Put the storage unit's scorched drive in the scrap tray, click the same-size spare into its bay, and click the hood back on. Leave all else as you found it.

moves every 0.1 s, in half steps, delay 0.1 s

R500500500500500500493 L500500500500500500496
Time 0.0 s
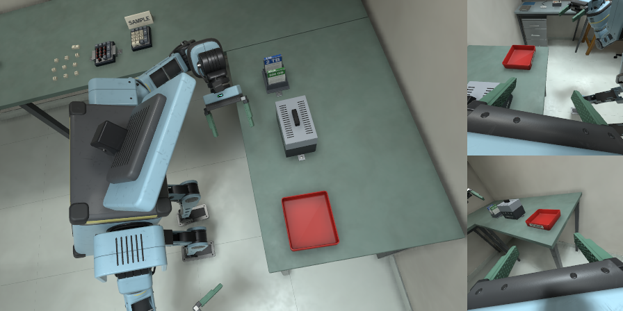C566 R462734240566534567569505428110e383778211 L463724362521557421403521489110e416740454

R503502511500496500500 L504500502500496500500
R508506527497490501479 L506502506499490502492
R516512550496482500500 L510506510496482503500
R524518573493474501482 L517508514495474502490
R529520592493468501500 L520508518495468502500
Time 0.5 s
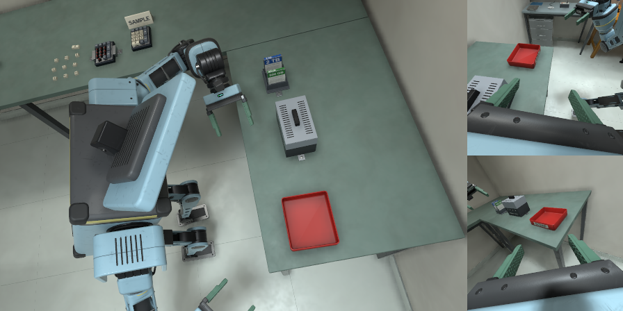C566 R465735248559536572576504435081e385777210 L464725363528556422404520479091e415740455

R530522599491466500486 L521510521495466504491
R532520600491466500500 L522510522495466504500
R533514601493468501493 L522510522494464503490
R536506600495474502500 L522510522494464503500
R535502597495478502500 L522510522495466504500
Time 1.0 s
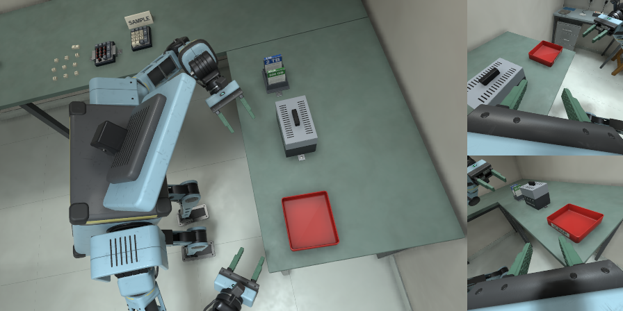C566 R473740275535542584592501461053e401769203 L470727369550554432415515449069e409741459

R534498592496480500496e593446489 L520510522496466503491
R531496584496482500500e591456505 L518508521495468502500
R529494580496484500497e592474523 L517508519495470502490
R531492581496486500500e597502551 L519510520495470504500
R533492585498486499500 L519510520495470504491
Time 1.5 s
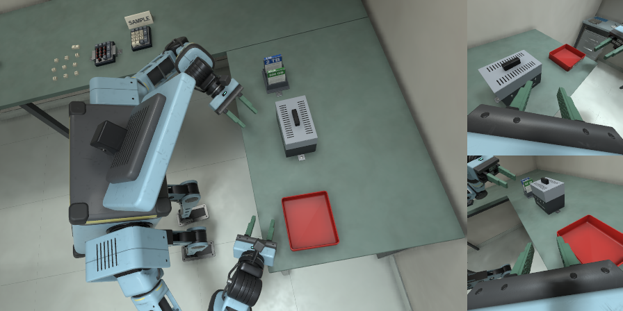C566 R482739298519547586598500478046e426757202 L475730374567553448434510425050e407741460

R537488591498486499500 L518508521496468503500
R535486597497486501500 L519510524496466503490
R536484600497486501500 L518510526494464503500
R538484601497486501500 L518512526494464503492
R539482599496488500500 L517512523495466504500
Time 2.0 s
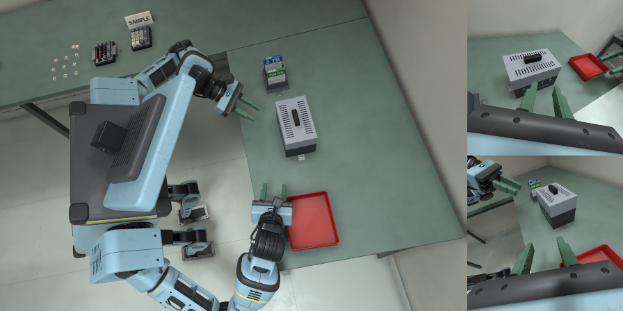C566 R491736324507549587600500492046e451758224 L480732380579553468461504408024e410743458

R539482599496488498500 L515510522495468504496
R539482599498488499500 L513508518496472503500
R539482599497488501500 L511506513497480501500
R539482599497488501500 L505502507499490502500
R537482598498488499500
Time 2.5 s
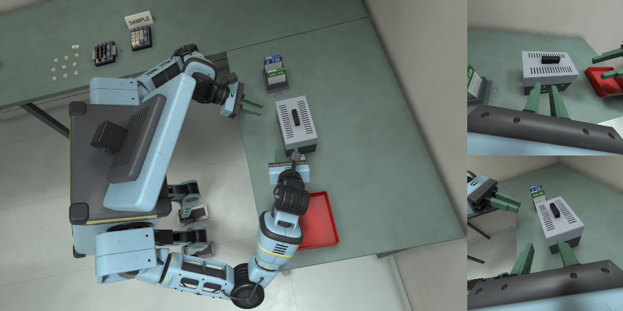C566 R502731350496552585600500505046e467751250 L484735385583554486484500401019e414745454

R536482595498488499500 L500500500
R537482591498490499500
R529486575498492499500
R521490553498494499500
R512494527
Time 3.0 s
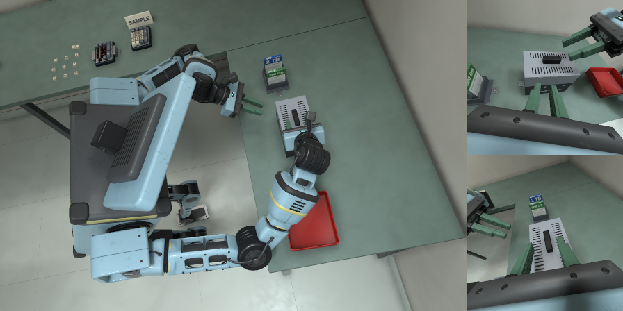C566 R510728373487554583599500515046e473738275 L484735386583555487484500401019e415745454

R504498509
R501498503
hold
R499500502500500500497
R496508507
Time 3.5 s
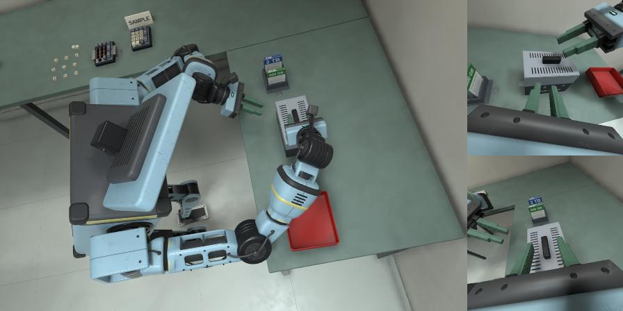C566 R511727376487554583599500516045e473735280 L484735385583555487484500401019e415745454

R492518518501498503496
R491526525
R492534523500498500495
R495536518
R498534512
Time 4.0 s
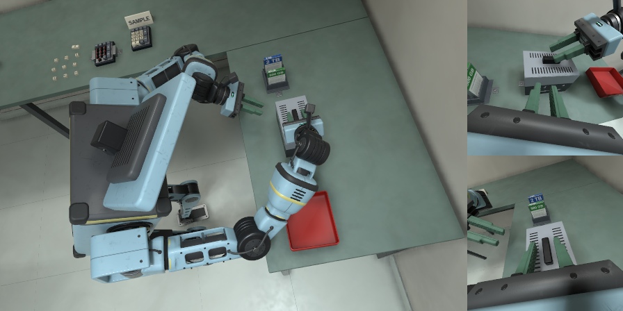C566 R510732380486554583599500517034e472737282 L484735385583555487484500401019e415745454

R499522506
R499510502
hold
R500500500500500500466
hold
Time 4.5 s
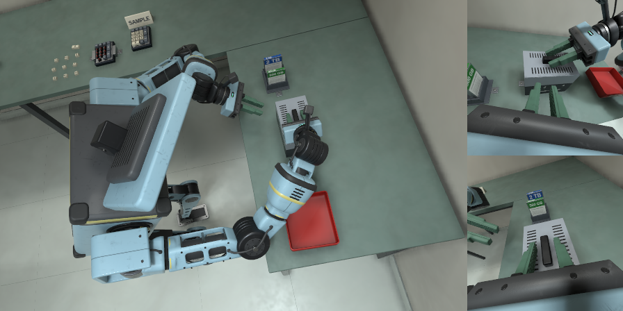C566 R509737382486554583599500517034e472740283 L484735385583555487484500401019e415745454

hold
hold
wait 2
R500492500
R500480500
R500458500
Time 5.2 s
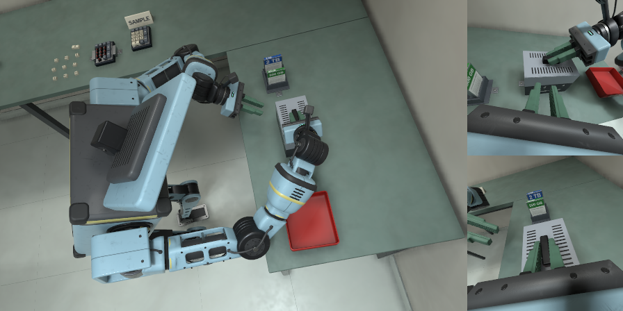C566 R509737382486554583599500517016e472740283 L484735385583555487484500401019e415745454

R501442498
R506424494500502500500
R512414482500506500500
R530432455500514500500e508470477
R548460426500522500500e508494452
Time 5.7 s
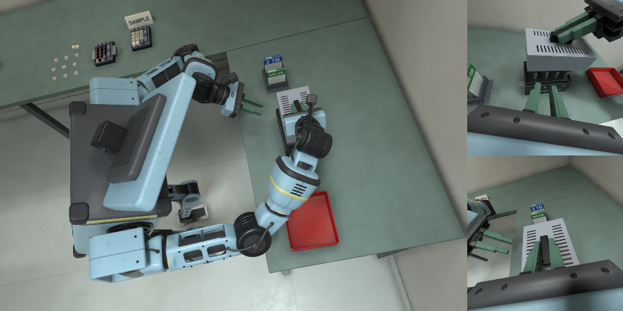C566 R511718379488554583599500514016e474729284 L484735385583555487484500401019e415745454

R557480410502526501500
R557486408500526500500
R557488410500526500500
R557488410500526500500
R557488408500526500500
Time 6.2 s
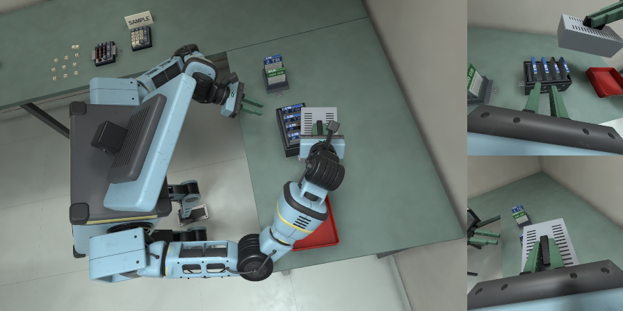C566 R526713355508554584599501490016e475729268 L484735385583555487484500401019e415745454

R558488407500526500500 L501500498500498500500
R557488408500526500500 L509500496500496500500
R557488408500526500500 L522500489500494500500
R558486407498526499500 L537498482500490500500e538494468
R558486407498526499500 L550496475500486500500e551490457
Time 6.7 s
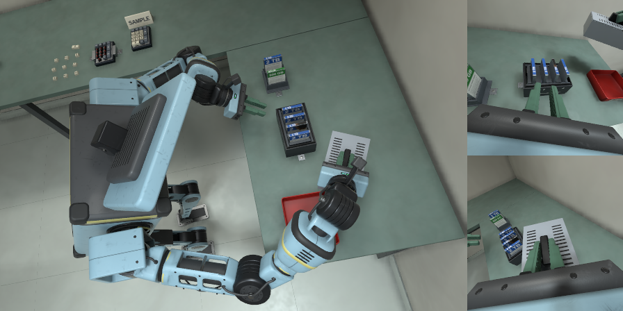C566 R542710330528554579594501466016e475727254 L487735384583555490488500401019e417745452

R554488411501526498500 L557496472501482498500
R550490418500524500500 L554498473501484498500
R538490436500518500500 L541496479500488500500
R526494457500512500500 L527498488500490500500
R513496480 L513498493
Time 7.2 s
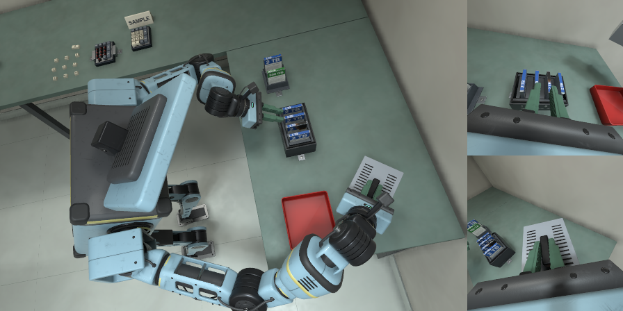C566 R555708310544554572585501448016e473723246 L501734377584555501501500400019e430743439

R504498493500502500500 L504500497
hold
hold
L509506496498496499500e504490497
L521512491498490499500e513476493
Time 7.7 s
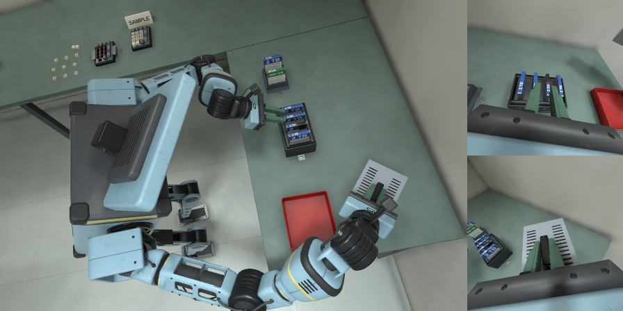C566 R556707308545555571584501446016e473722245 L502734377584554503503500400019e432742437

L530518487500484500500e521470482
Re502506505 L535524487500482500500e522474476
L533528493500486500500e516480484
R499500502 L528534499e505484498
L523534504500498500500e500492504
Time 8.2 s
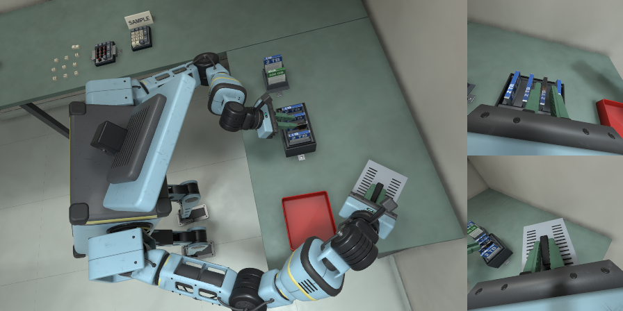C566 R556708308545555571584501446016e473723246 L510740374583554513516500401019e436736434

L520534504
L519532503
L517528502
L509516500
L503506499
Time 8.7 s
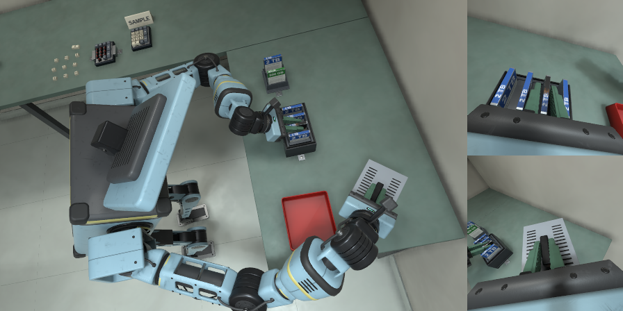C566 R556707308545555571584501446016e473723246 L515749375583554514516500401019e436738434

hold
L500500500500500500481
hold
hold
hold
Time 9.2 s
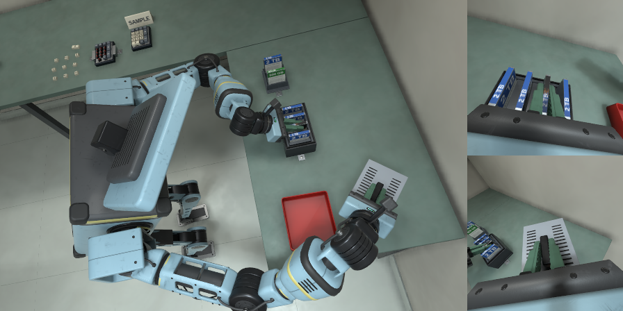C566 R556707308545554571584501446016e473723246 L515749375583554514516500401009e435738434

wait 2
L500490500
L500476500
L498460499
L498440499
L498418499
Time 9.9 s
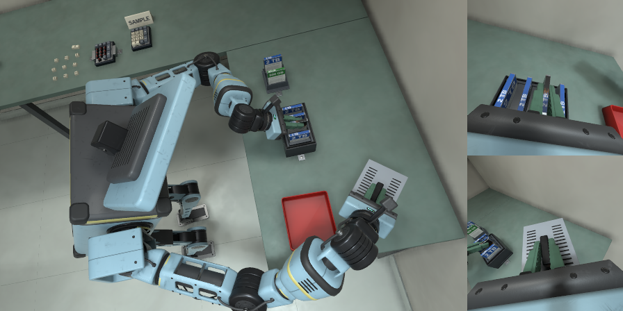C566 R556707308545555571584501446016e473723246 L515743375583554514516500401009e436736433

L498400499
L499394490496500500500
L499404477490498501500e520440472
L500440445479496505500e521444466
L502478419469496506500e524468452
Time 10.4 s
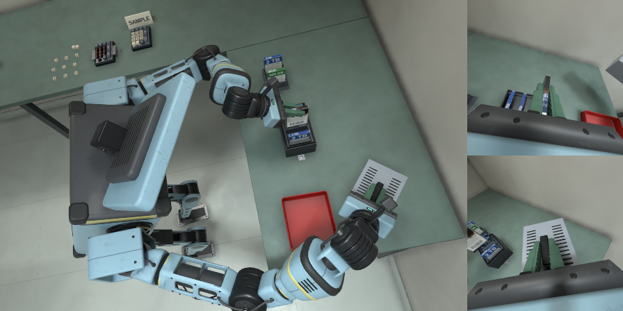C566 R556707308545555571584501446016e473723246 L515720373583555512517497401009e441722429

L502498405465496506500
L502500401463496505500
L501508402463496505500
L502512405463496505500
L502520405463496505500
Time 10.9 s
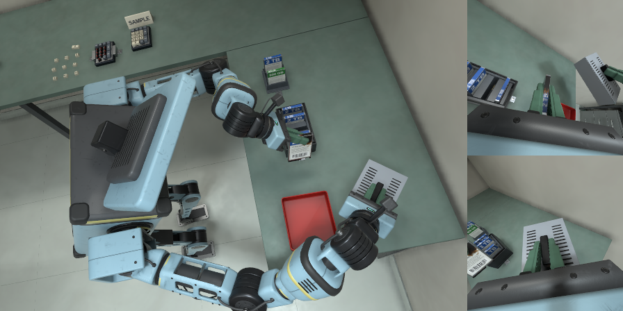C566 R556707308545555571584501446016e473723246 L516718346579561495522464409009e447720413

L503530403463494505500
L501542402463494505500
L500550404463496505500
L503560408465496506500e496540457
L503566412467496507500e496526466
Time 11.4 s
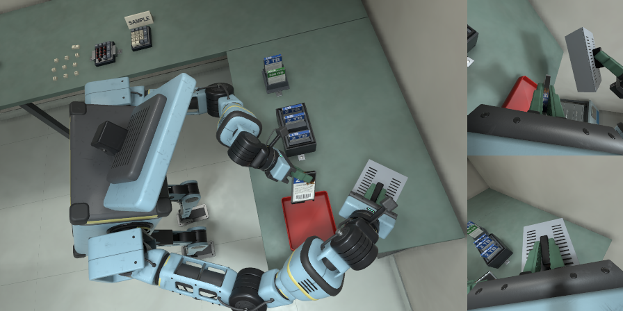C566 R556707308545555571584501446016e473723246 L517729319576561477529437428009e449730396

L501566416468498505500e497514476
L500562425470498504500e499506481
L500548443477498504500e498506483
L501532462485498503500e498504487
L499516481e500498496
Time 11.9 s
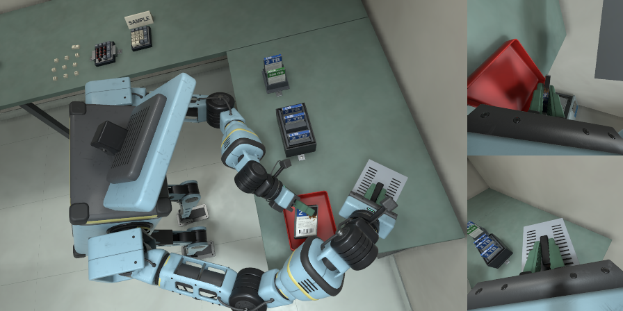C566 R556707308545555571584501446016e473723246 L517743301575557465534423446009e448734388

hold
L500500500498500499500
hold
hold
L500512500
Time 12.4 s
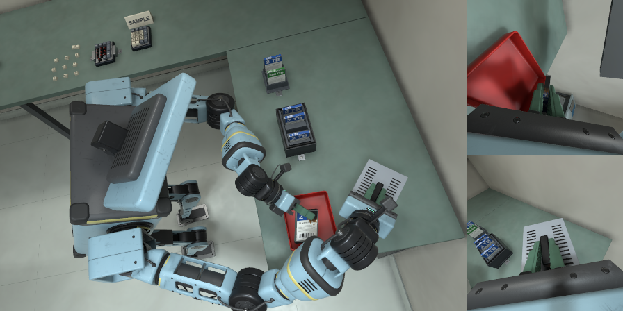C566 R556707308545555571584501446016e473723246 L517746298575556463534421449009e448734387

L500528500
L502540501
L503542499
L501540498
L499534497502500501540
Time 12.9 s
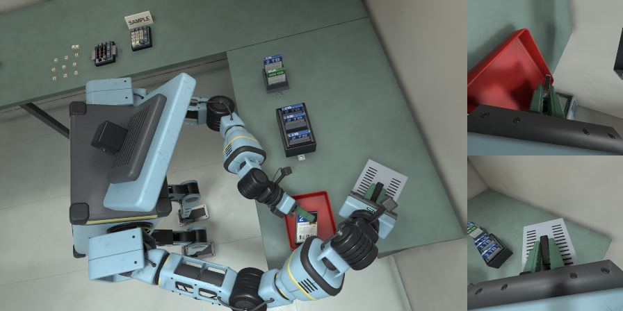C566 R556707308545555571584501446016e473723246 L517754298575556463534421449009e447739388

L500520500502500501540
L500506500500500500540
L500500500500500500536
hold
hold
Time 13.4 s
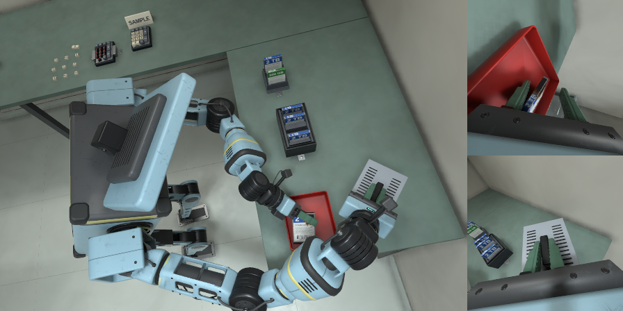C566 R556707308545554571584501446016e473723246 L517758298574556464534421449066e447741387

hold
hold
L497500514
L495498529
L494490536
L489476533
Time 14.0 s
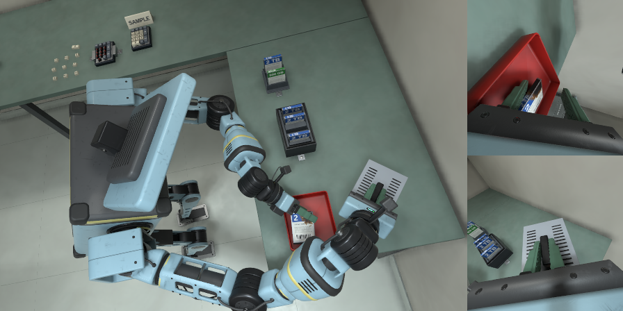C566 R556707308545554571584501446016e473723246 L517758302574556464534421449066e447742390

L485454531e505476532
L484436532503500499500e508462532
L486426550507502499500e507454541
L488424567512502500500
L488422576513502498500
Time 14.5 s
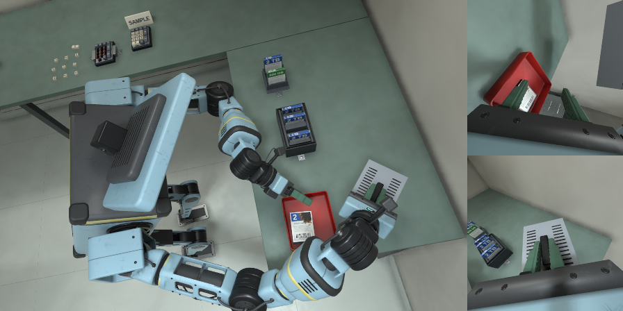C566 R556707308545554571584501446016e473723246 L513742313574557465534423446066e448735400

L489424578513502498500
L488436587515502497500
L486448595517502498496e485458569
L485464601520502497500e477466574
L485478606523502496500e471476578
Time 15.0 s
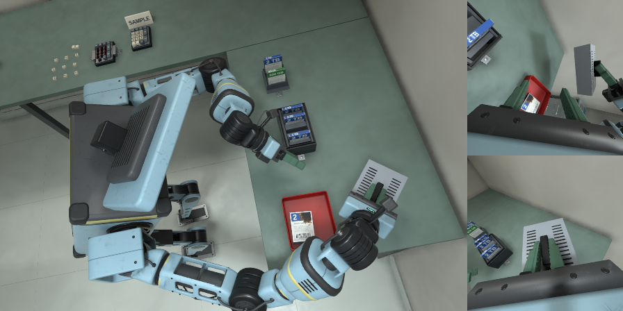C566 R556707308545554571584501446016e473723246 L510725336575559472531430435062e446724417

L485496610524502497500e463488583
L485508610524504497495e457494581
L485514610524504497500
L485516610523502496497
L485518610523502495500
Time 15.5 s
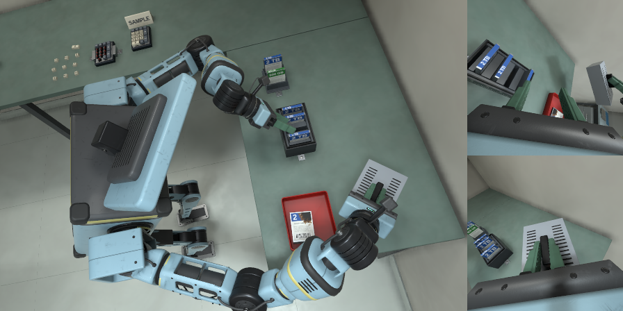C566 R556707308545554571584501446016e473723246 L506726366577562483526446420054e435720438

L486518609525502496497
L486516609524502497500e436496563
L485516610524502497500e430496560
L483516609524504497500e426498555
L483516609523504496495e421502552
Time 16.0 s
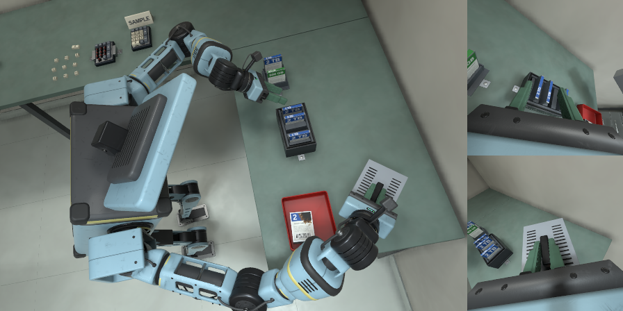C566 R556707308545554571584501446016e473723246 L501730396579561495522464409051e418721457

L485518610523502495500e419502547
L485518610525502496497
L486516609524502497500
L484516608523502496500
L485514606523502496500
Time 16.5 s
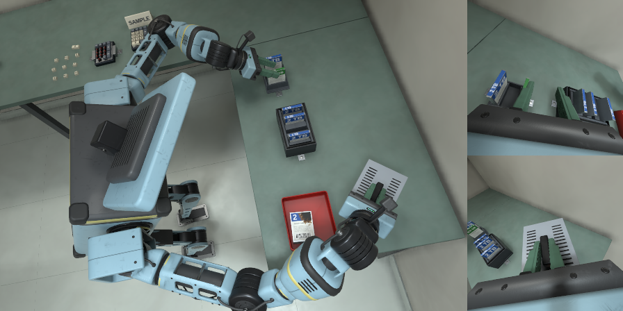C566 R556707308545554571584501446016e473723246 L497735426581558506519485403043e397722469

L487514598523502496497
L491510575518502496500
L493506551511502497500
L494502527
L498502508502500501500
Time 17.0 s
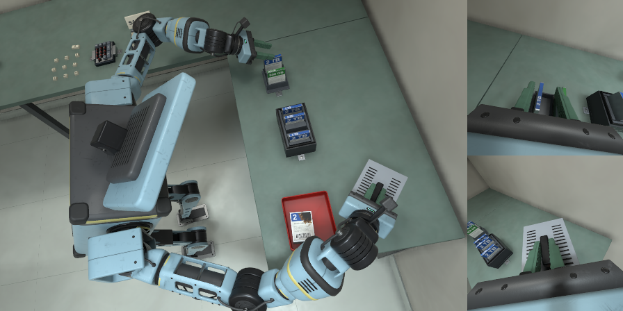C566 R556707308545554571584501446016e473723246 L494737446583554513516500401040e382722473

hold
hold
L504516500e503498499
L510532503500500500491e505502498
L514542503
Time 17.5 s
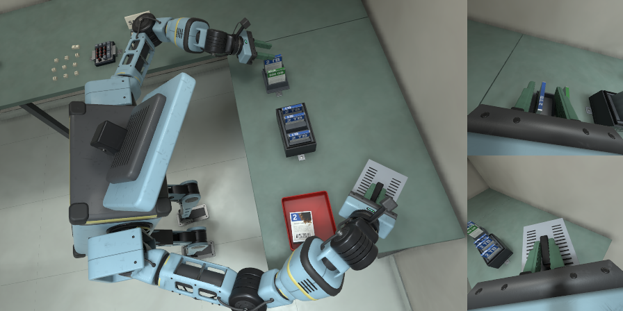C566 R556707308545554571584501446016e473723246 L495740447583555514516500401040e381722473

L514546503498500499488
L512544502
L511536501
L506520501
hold
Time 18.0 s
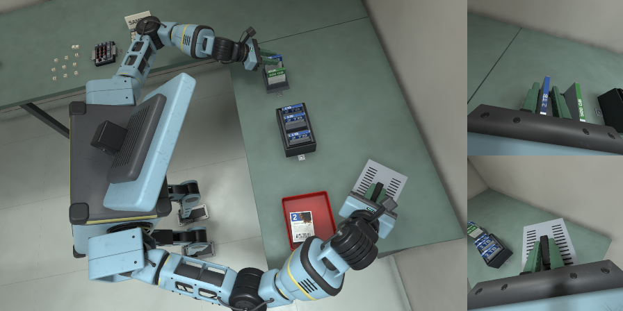C566 R556707308545555571584501446016e473723246 L498751447583554513516499401024e383725473

L500500500
L500500500500500500476
hold
hold
hold
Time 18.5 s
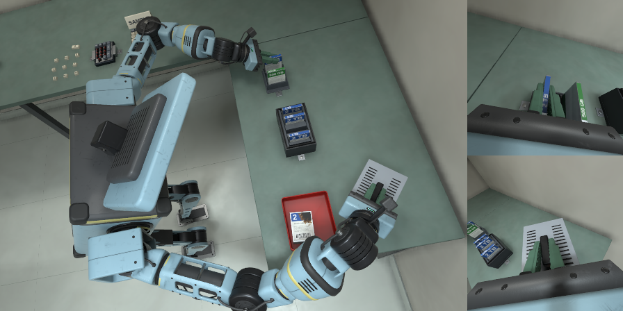C566 R556707308545554571584501446016e473723246 L498751448583554513516500401009e383725473

hold
hold
L500482500
L500462500
L500434500
L498416499
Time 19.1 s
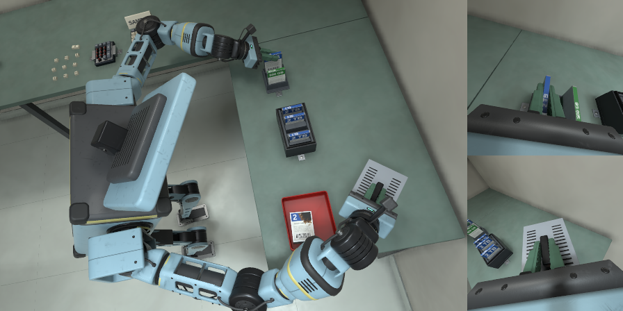C566 R556707308545555571584501446016e473723246 L498746448583555513516499401009e383724473

L498400499e512468500
L500398496
L505408478
L511426456
L517458427
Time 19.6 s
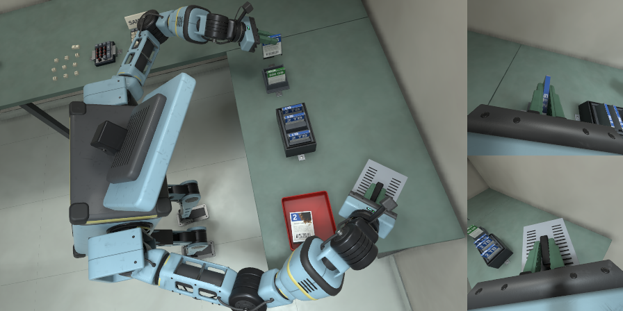C566 R556707308545555571584501446016e473723246 L499721444583554513516499401009e388717472

L522484407
L524498399e576488466
L525500397e576486462
L525500397
L524500399
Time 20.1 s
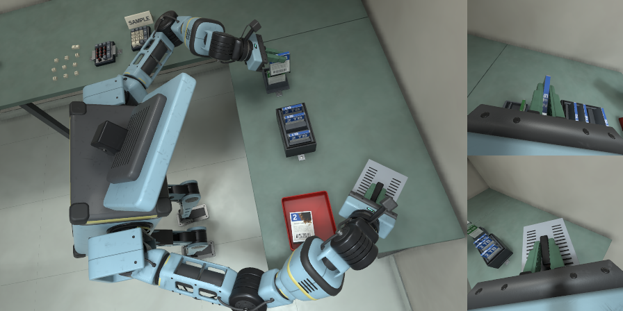C566 R556708308545555571584501446016e473723246 L505717419583554513516499401009e407714464

L524498399
L524500399502500501500
L525500397e568482435
L524500399
L522502402
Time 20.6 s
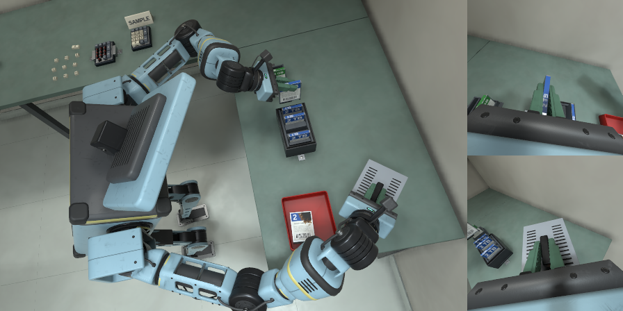C566 R556707308545554571584501446016e473723246 L512717391583554514516500401009e427712448

L520514410
L515534440
L508554473
L501554494
L498542499
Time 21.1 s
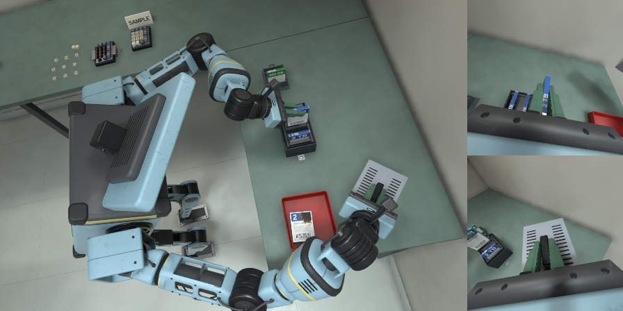C566 R556707308545555571584501446016e473723245 L516726375583555514516500401009e438714434

L499522502
hold
hold
hold
L498506499
L498514499
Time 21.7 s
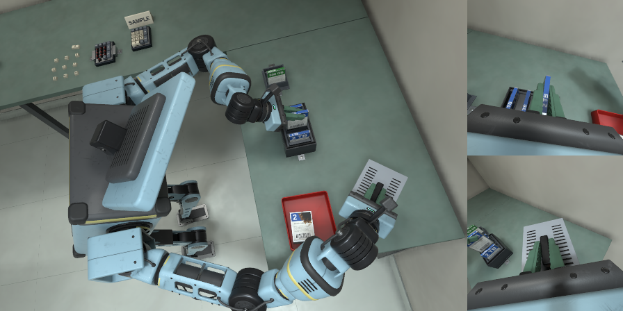C566 R556707308545554571584501446016e473723245 L516730375583555514516500401009e438717435

L498522499
L500526500e499508502
L500534500e498512504
L500540500e498520504
L500548500e496528503
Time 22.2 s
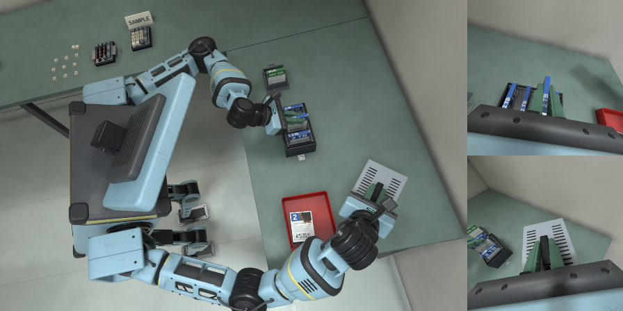C566 R556707308545555571584501446016e473723246 L516737375583554514516500401009e437720436

L500548500e496526503
L498542499e497520501
L498534499e497518501
L500524500e497514501
L500524500e497514501
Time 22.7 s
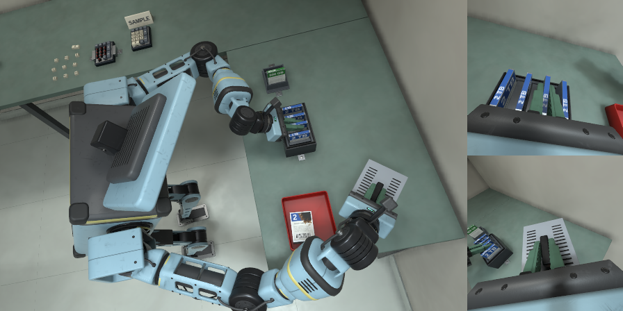C566 R556707308545554571584501446016e473723246 L516748375583554513516500401009e436726436

L499524502e500508500
L500530500e500510500
L500530500
hold
L500520500
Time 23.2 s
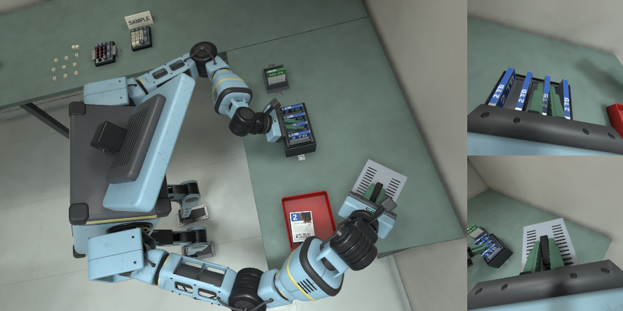C566 R556707308545554571584501446016e473723246 L516749375583553514516500401009e436727436

L500510500
L500502500
L500496500
hold
hold
L500496500499498502510
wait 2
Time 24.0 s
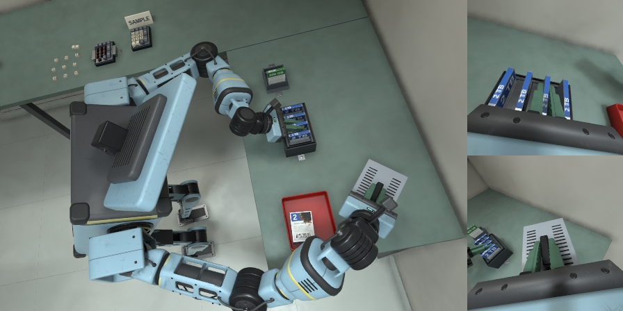C566 R556707308545555571584501446016e473723246 L516749375583554514516500401009e436727436

hold
hold
hold
hold
hold
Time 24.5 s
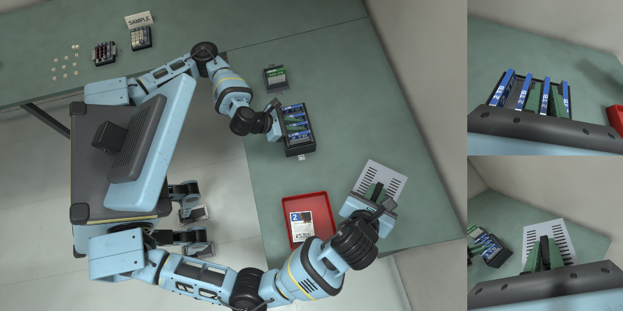C566 R556707308545554571584501446016e473723246 L516748375583554514517500401019e437726436

hold
hold
R495500509500498500500 L497494501
R484502525500494500500 L492480498
R470506550500486500500 L486462497
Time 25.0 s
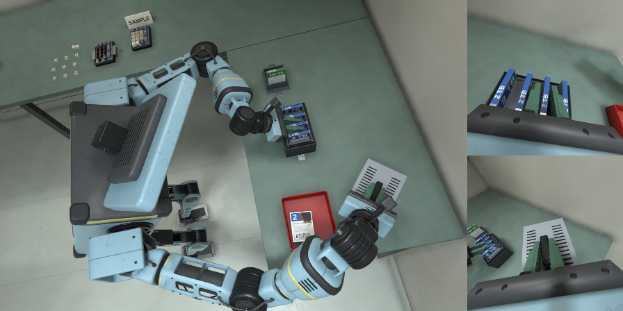C566 R555708309544555571585501447016e473723246 L515747375583554514517500401019e437726436

R456508572501480498500 L481448497
R447512587500476500500 L477444512500502500509
R443514594500474500500 L470452538500508500500
R440512597500472500500 L467466564499510502521e449480568
R439510599500472500500 L464478581501512503500e431486579
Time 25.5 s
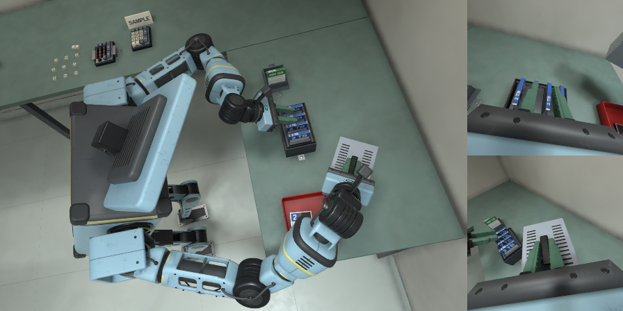C566 R542711330529554579594500465016e474727252 L509735380583554511513500401035e434721441

R440512597500472500500 L463482587501514503512e420496579
R438512596500472500500 L465486588499514502500e409494578
R438516596500472500500 L465488588499514502512
R441512595502472501500 L465484588499514502500
R441512595502472501500 L466486586501514503511
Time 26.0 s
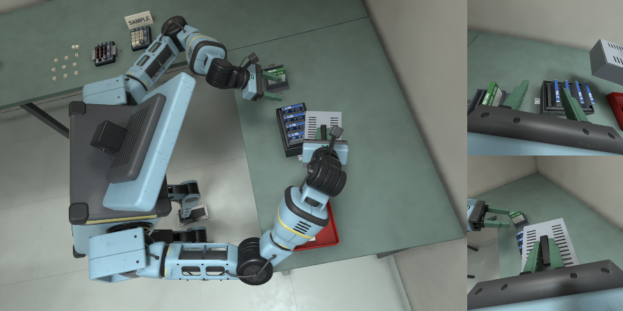C566 R526714357507554584600500491016e475729266 L499730403583556501501500400064e412718461

R439512594500472500500 L467486580501514503500
R442518589500474500500 L471488569499510502504
R449528579500478500500 L479492550500508500500
R462544557500484500500 L489496528
R481560526500492500500
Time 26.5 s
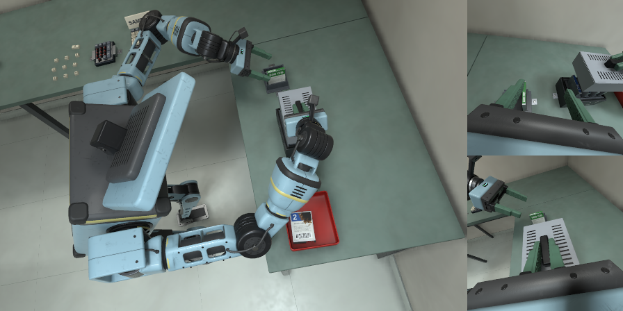C566 R510720380487554583599500515016e474729283 L492727421582557492491500400080e390718471

R497564505 L500500500499500502500
R501554498e493540496
R498534499
R498514499
R501502498
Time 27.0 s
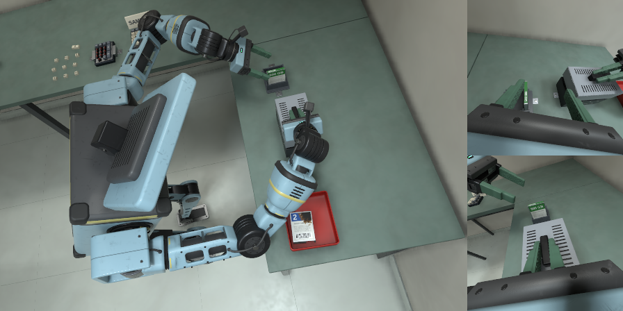C566 R509733382486554583599500517016e472738284 L492727422581558492490500400080e389718472

hold
hold
R500480500
R500460500 L501500498500500500495
R503434495 L504502484
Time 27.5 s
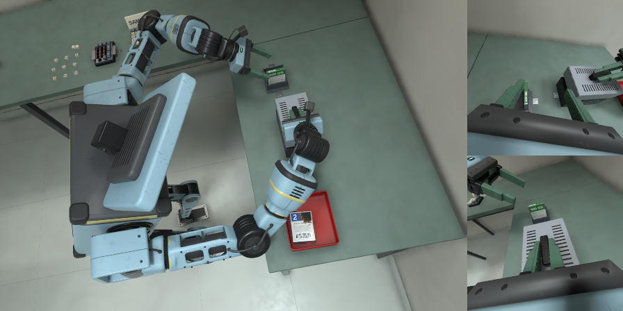C566 R509731382486554583599500517016e472737284 L492727422581558492490500400079e389718472

R510420485500504500500 L508506465501498498488e527498492
R529432456500514500500 L513512439501496498500e551498482
R548460426500522500500 L519514419499494497487e574500470
R560478408502526501500 L524518403499492497500
R561488406502526501500 L524518399501492498487
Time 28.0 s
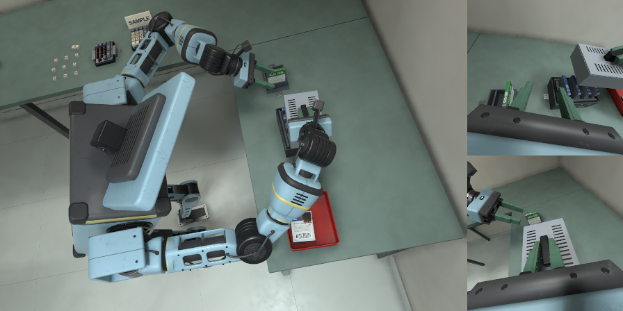C566 R517716370496555584600500505016e475728279 L496730407582556495494500400049e399718468

R558488407501526498500 L523516401501492498500
R557488408498526499500 L524516403499494497488e588506436
R557488410500526500500 L523518405499494497500e582504431
R553488417500524500500 L522516411501494498495e575502430
R540492435500518500500 L515514431500496500500
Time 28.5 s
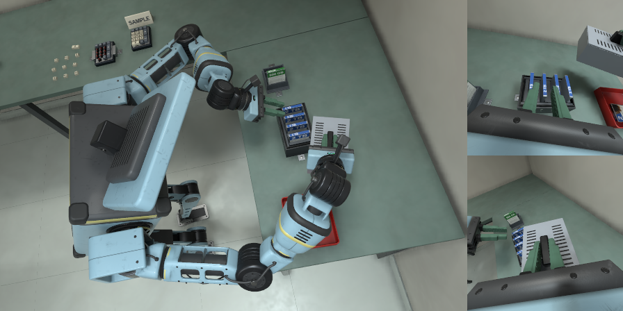C566 R531713348514554583599500483016e475728262 L501734383584555500500500400024e424720452

R527492455500512500500 L509508455498496499500
R512494479500508500500 L503502479
hold
hold
hold
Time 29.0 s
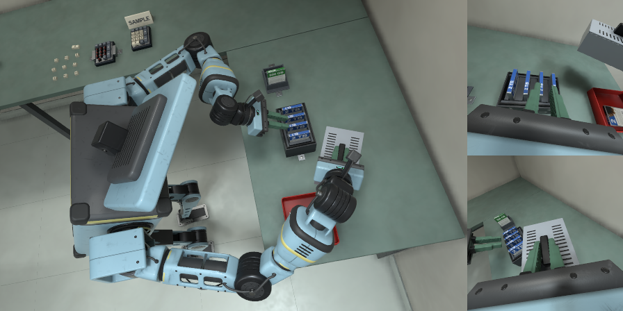C566 R538711338523554581596501472016e475728256 L504736372584554502503499400019e433721442

L508502502502496501500
L516504504502490501500
L522508505500484500500
L527514508500482500500
L527524508502486501500
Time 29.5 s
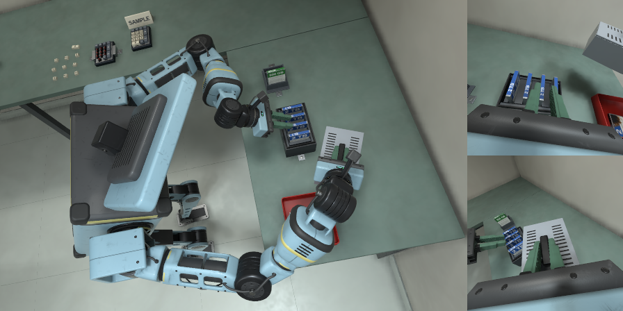C566 R538711338523554581596501472016e475728256 L507737373583554508510500400019e435721440

L526530507
L522534505500498500500
L520534504
L519530503
L515524502
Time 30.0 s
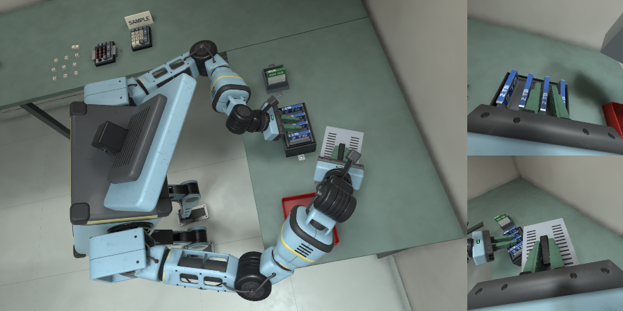C566 R538711338523554581596501472016e475728256 L514746375582555514516501401019e436725437

L508516502
hold
hold
L500500500500500500481
hold
hold
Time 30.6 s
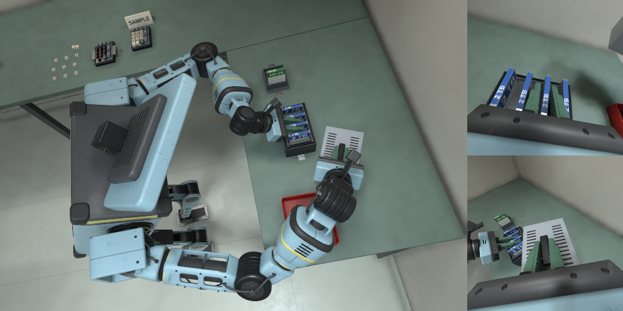C566 R537711338523554581596501472016e475728256 L515748375582555514516501401018e436727436

hold
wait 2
L498488499
L498478499e500484500
L500466500e503474499
L500462500
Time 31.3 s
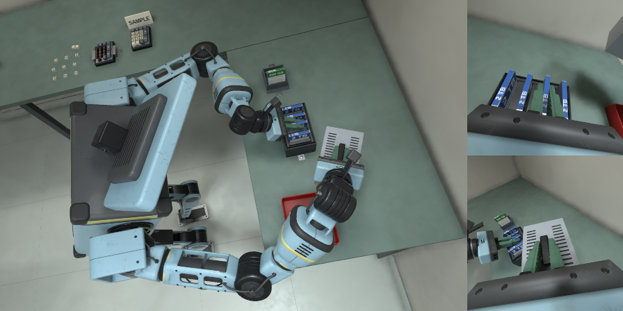C566 R538711338523554581596501472016e475728256 L515746375582555514516501401009e437726436

L498476499
L498490499
L500514500
L500530500
L500534500
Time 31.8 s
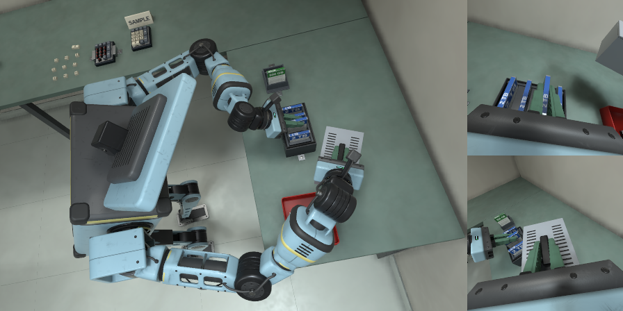C566 R538711338523554581596501472016e475728256 L515741375583555514516500401009e437723436

L500528500
L500526500
L500524500
L499526502500500500500
L499532502
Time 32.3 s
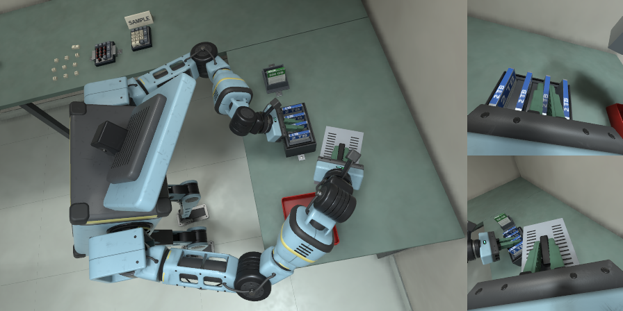C566 R537711338523554581596500472016e475728256 L515748375583554514516500401009e436727436

L500532500
L500530500
L500522500
L500512500
L500504500
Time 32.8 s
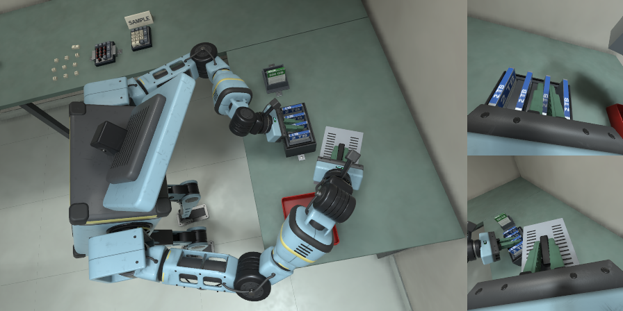C566 R537711338523554581596501472016e475728256 L516749375583554514516500401009e436727436

L498498499
L498496499
hold
hold
L498498499
L500500500499500502511
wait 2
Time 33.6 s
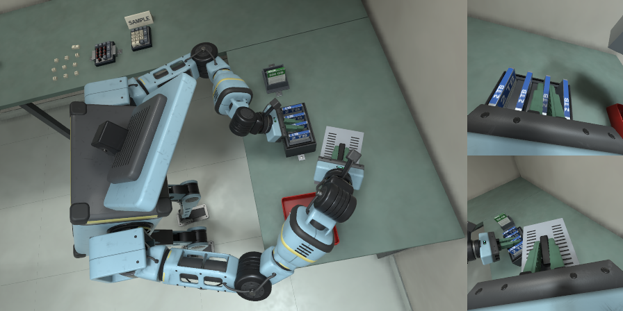C566 R538711338523554581596501472016e475728256 L516749375583554514516500401009e436727436

hold
hold
hold
L494486499
L488468498e501476503
L483446498
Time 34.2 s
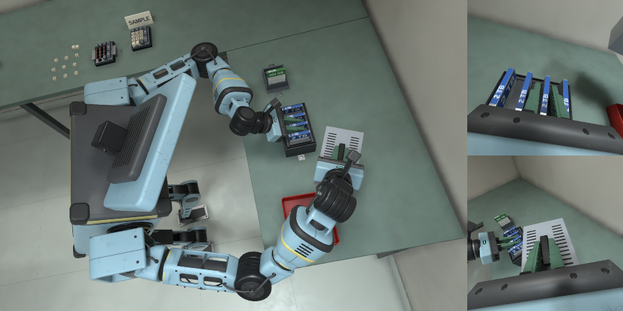C566 R538711338523554581596501472016e475728256 L515748375583554514516500401020e436727436

L478434502502500501506
L472434517502504501500
R499500502 L468446537500506500515
R492500514500496500500 L467466564499510502500
R482502529500492500500 L465482584499514502512e429496579
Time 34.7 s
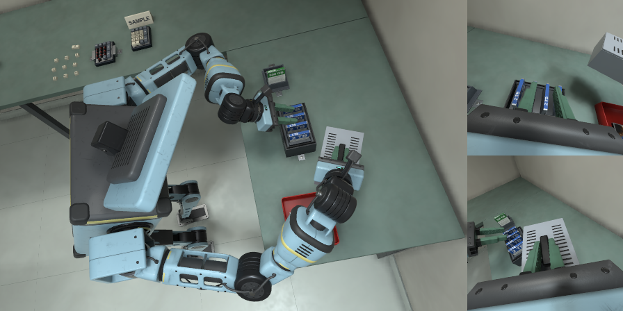C566 R538711338523554581596501472016e475728256 L509732378583554512514501401039e434719441

R469506552500486500500 L467490594499514502500e411494586
R457508570500480500500 L467492594499514502513
R449510579500476500500e501508551 L465492593501514503500
R447514583500476500500 L463496592501514503511
R446510585500476500500 L468490587499514502500
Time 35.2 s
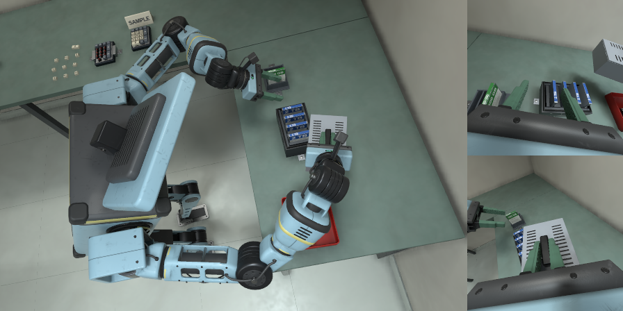C566 R528713352511554583599500487016e475729265 L499729403583556501501501400064e411718462

R444508585500476500500 L470490579499514502505
R444512585500474500500 L477494563499510502500
R448514581502476501500 L486498542499506502500
R459528566500480500500 L493500521
R468544549500486500500
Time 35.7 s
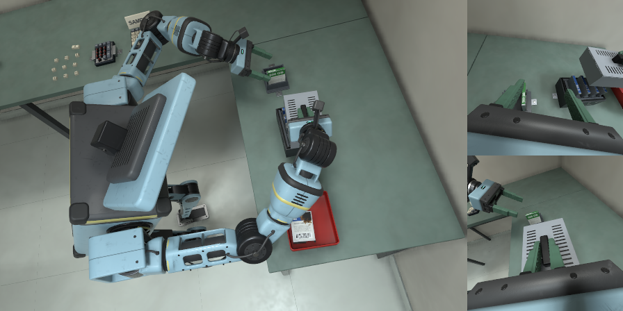C566 R514717375491554584599501510016e475728281 L492727421581557492491500400080e390718471

R481554526500492500500
R493560508
R498552499
R499540497
R501520498
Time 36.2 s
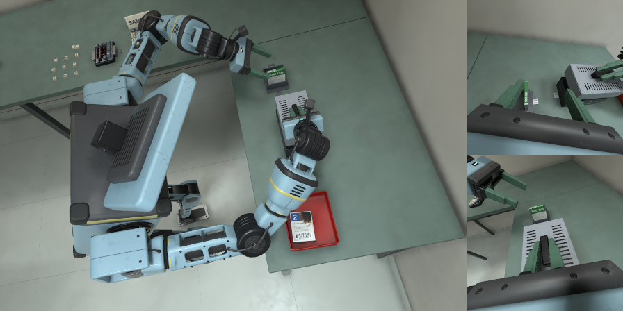C566 R509731382485554583599501517016e473736284 L492727422581558492490500400080e389718471

R500506500
hold
hold
R504504500500500504500
R508510502498500508500
R507512504
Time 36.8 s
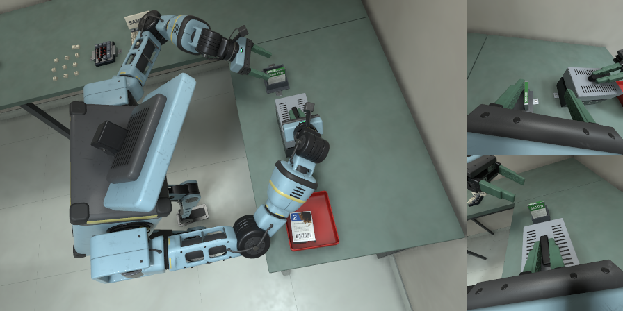C566 R510734382485554583599502517016e472737284 L492727422581558492490500400080e389718471

R501510503499500502500
R496506498
R494502494
R494504494499500497500
R495504497500500496500
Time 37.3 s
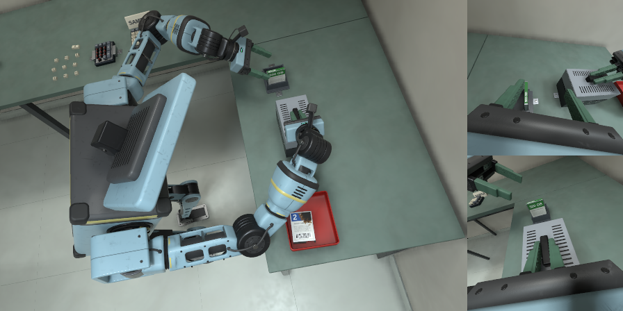C566 R510736382483555582598504517016e472738284 L492727422581558492490500400080e389718471

R496504498500500496500
R498506499500500496500
R500514500
R500522500
R500530500
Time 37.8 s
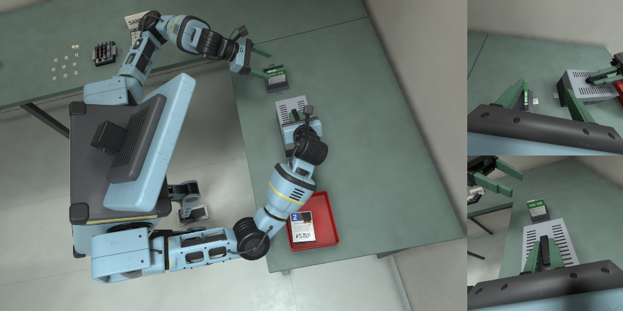C566 R509737382486554583599500517016e472740282 L492727422581558492490500400080e389718471

R500538500
R500538500
R500536500
R500526500
R500514500
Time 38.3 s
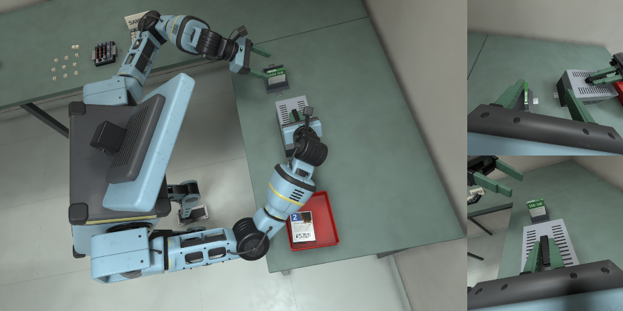C566 R509737382486553584599499517016e472741282 L492727422581558492490500400080e389718471

R500506500
R500500500
R500498500
R500498500497500501500
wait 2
R500498500497500501516
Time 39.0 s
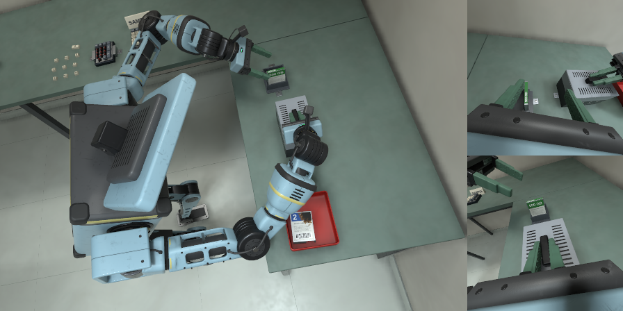C566 R509737382486554583599500517016e472740282 L492727422581558492490500400080e389718471

hold
hold
hold
R500494496500500500500
R501482489e501498498
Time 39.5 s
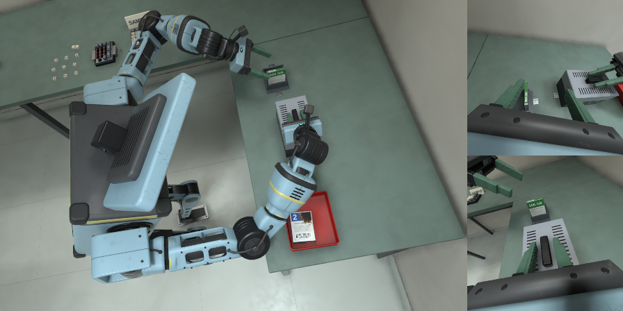C566 R509737382486555583599500517032e472739283 L492727422581558492490500400080e389718471

R505466475500500500507 Le497492501
R506450460
R511440442500500500529
R514444430
R514448425500500500529
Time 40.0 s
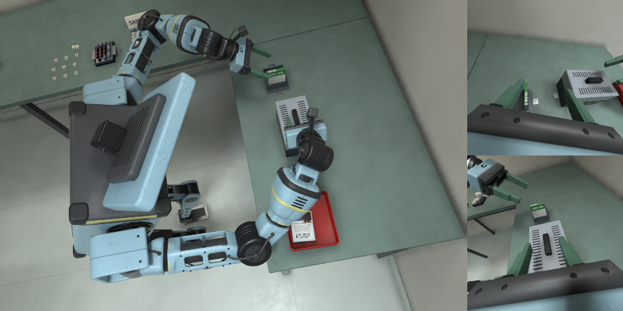C566 R511725371486554583599500517060e473736278 L492727422581558492490500400080e389717472

R512452429
R511460440500500500514
R507472458
R505482475
hold
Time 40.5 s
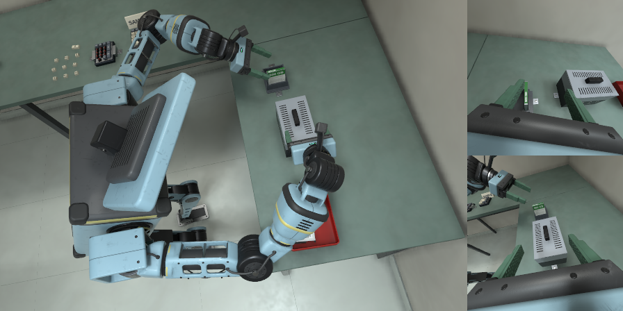C566 R514715356486554583599500516090e475730268 L492727422581558492490500400080e389717472

hold
hold
hold
hold
hold
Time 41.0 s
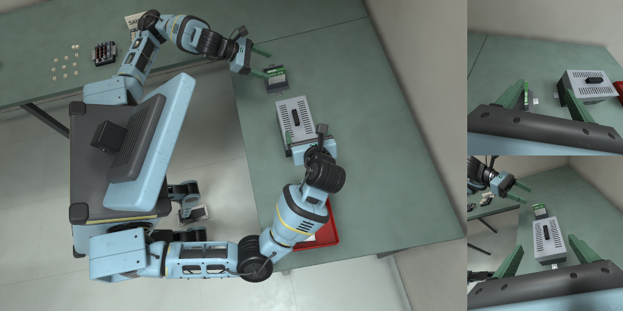C566 R514714355486555583599500516090e475730267 L492727422581558492490500400080e389717472

hold
hold
hold
hold
hold
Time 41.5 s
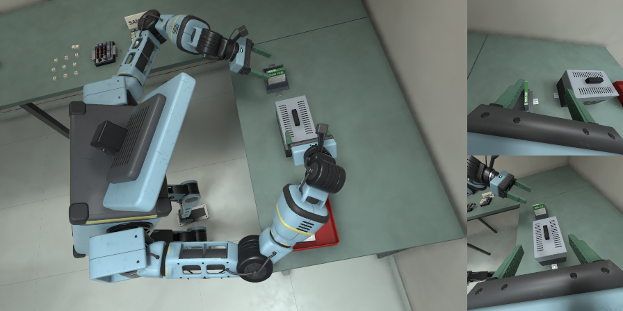C566 R514714355486555583599500516090e475730267 L492727422581558492490500400080e389717472

done
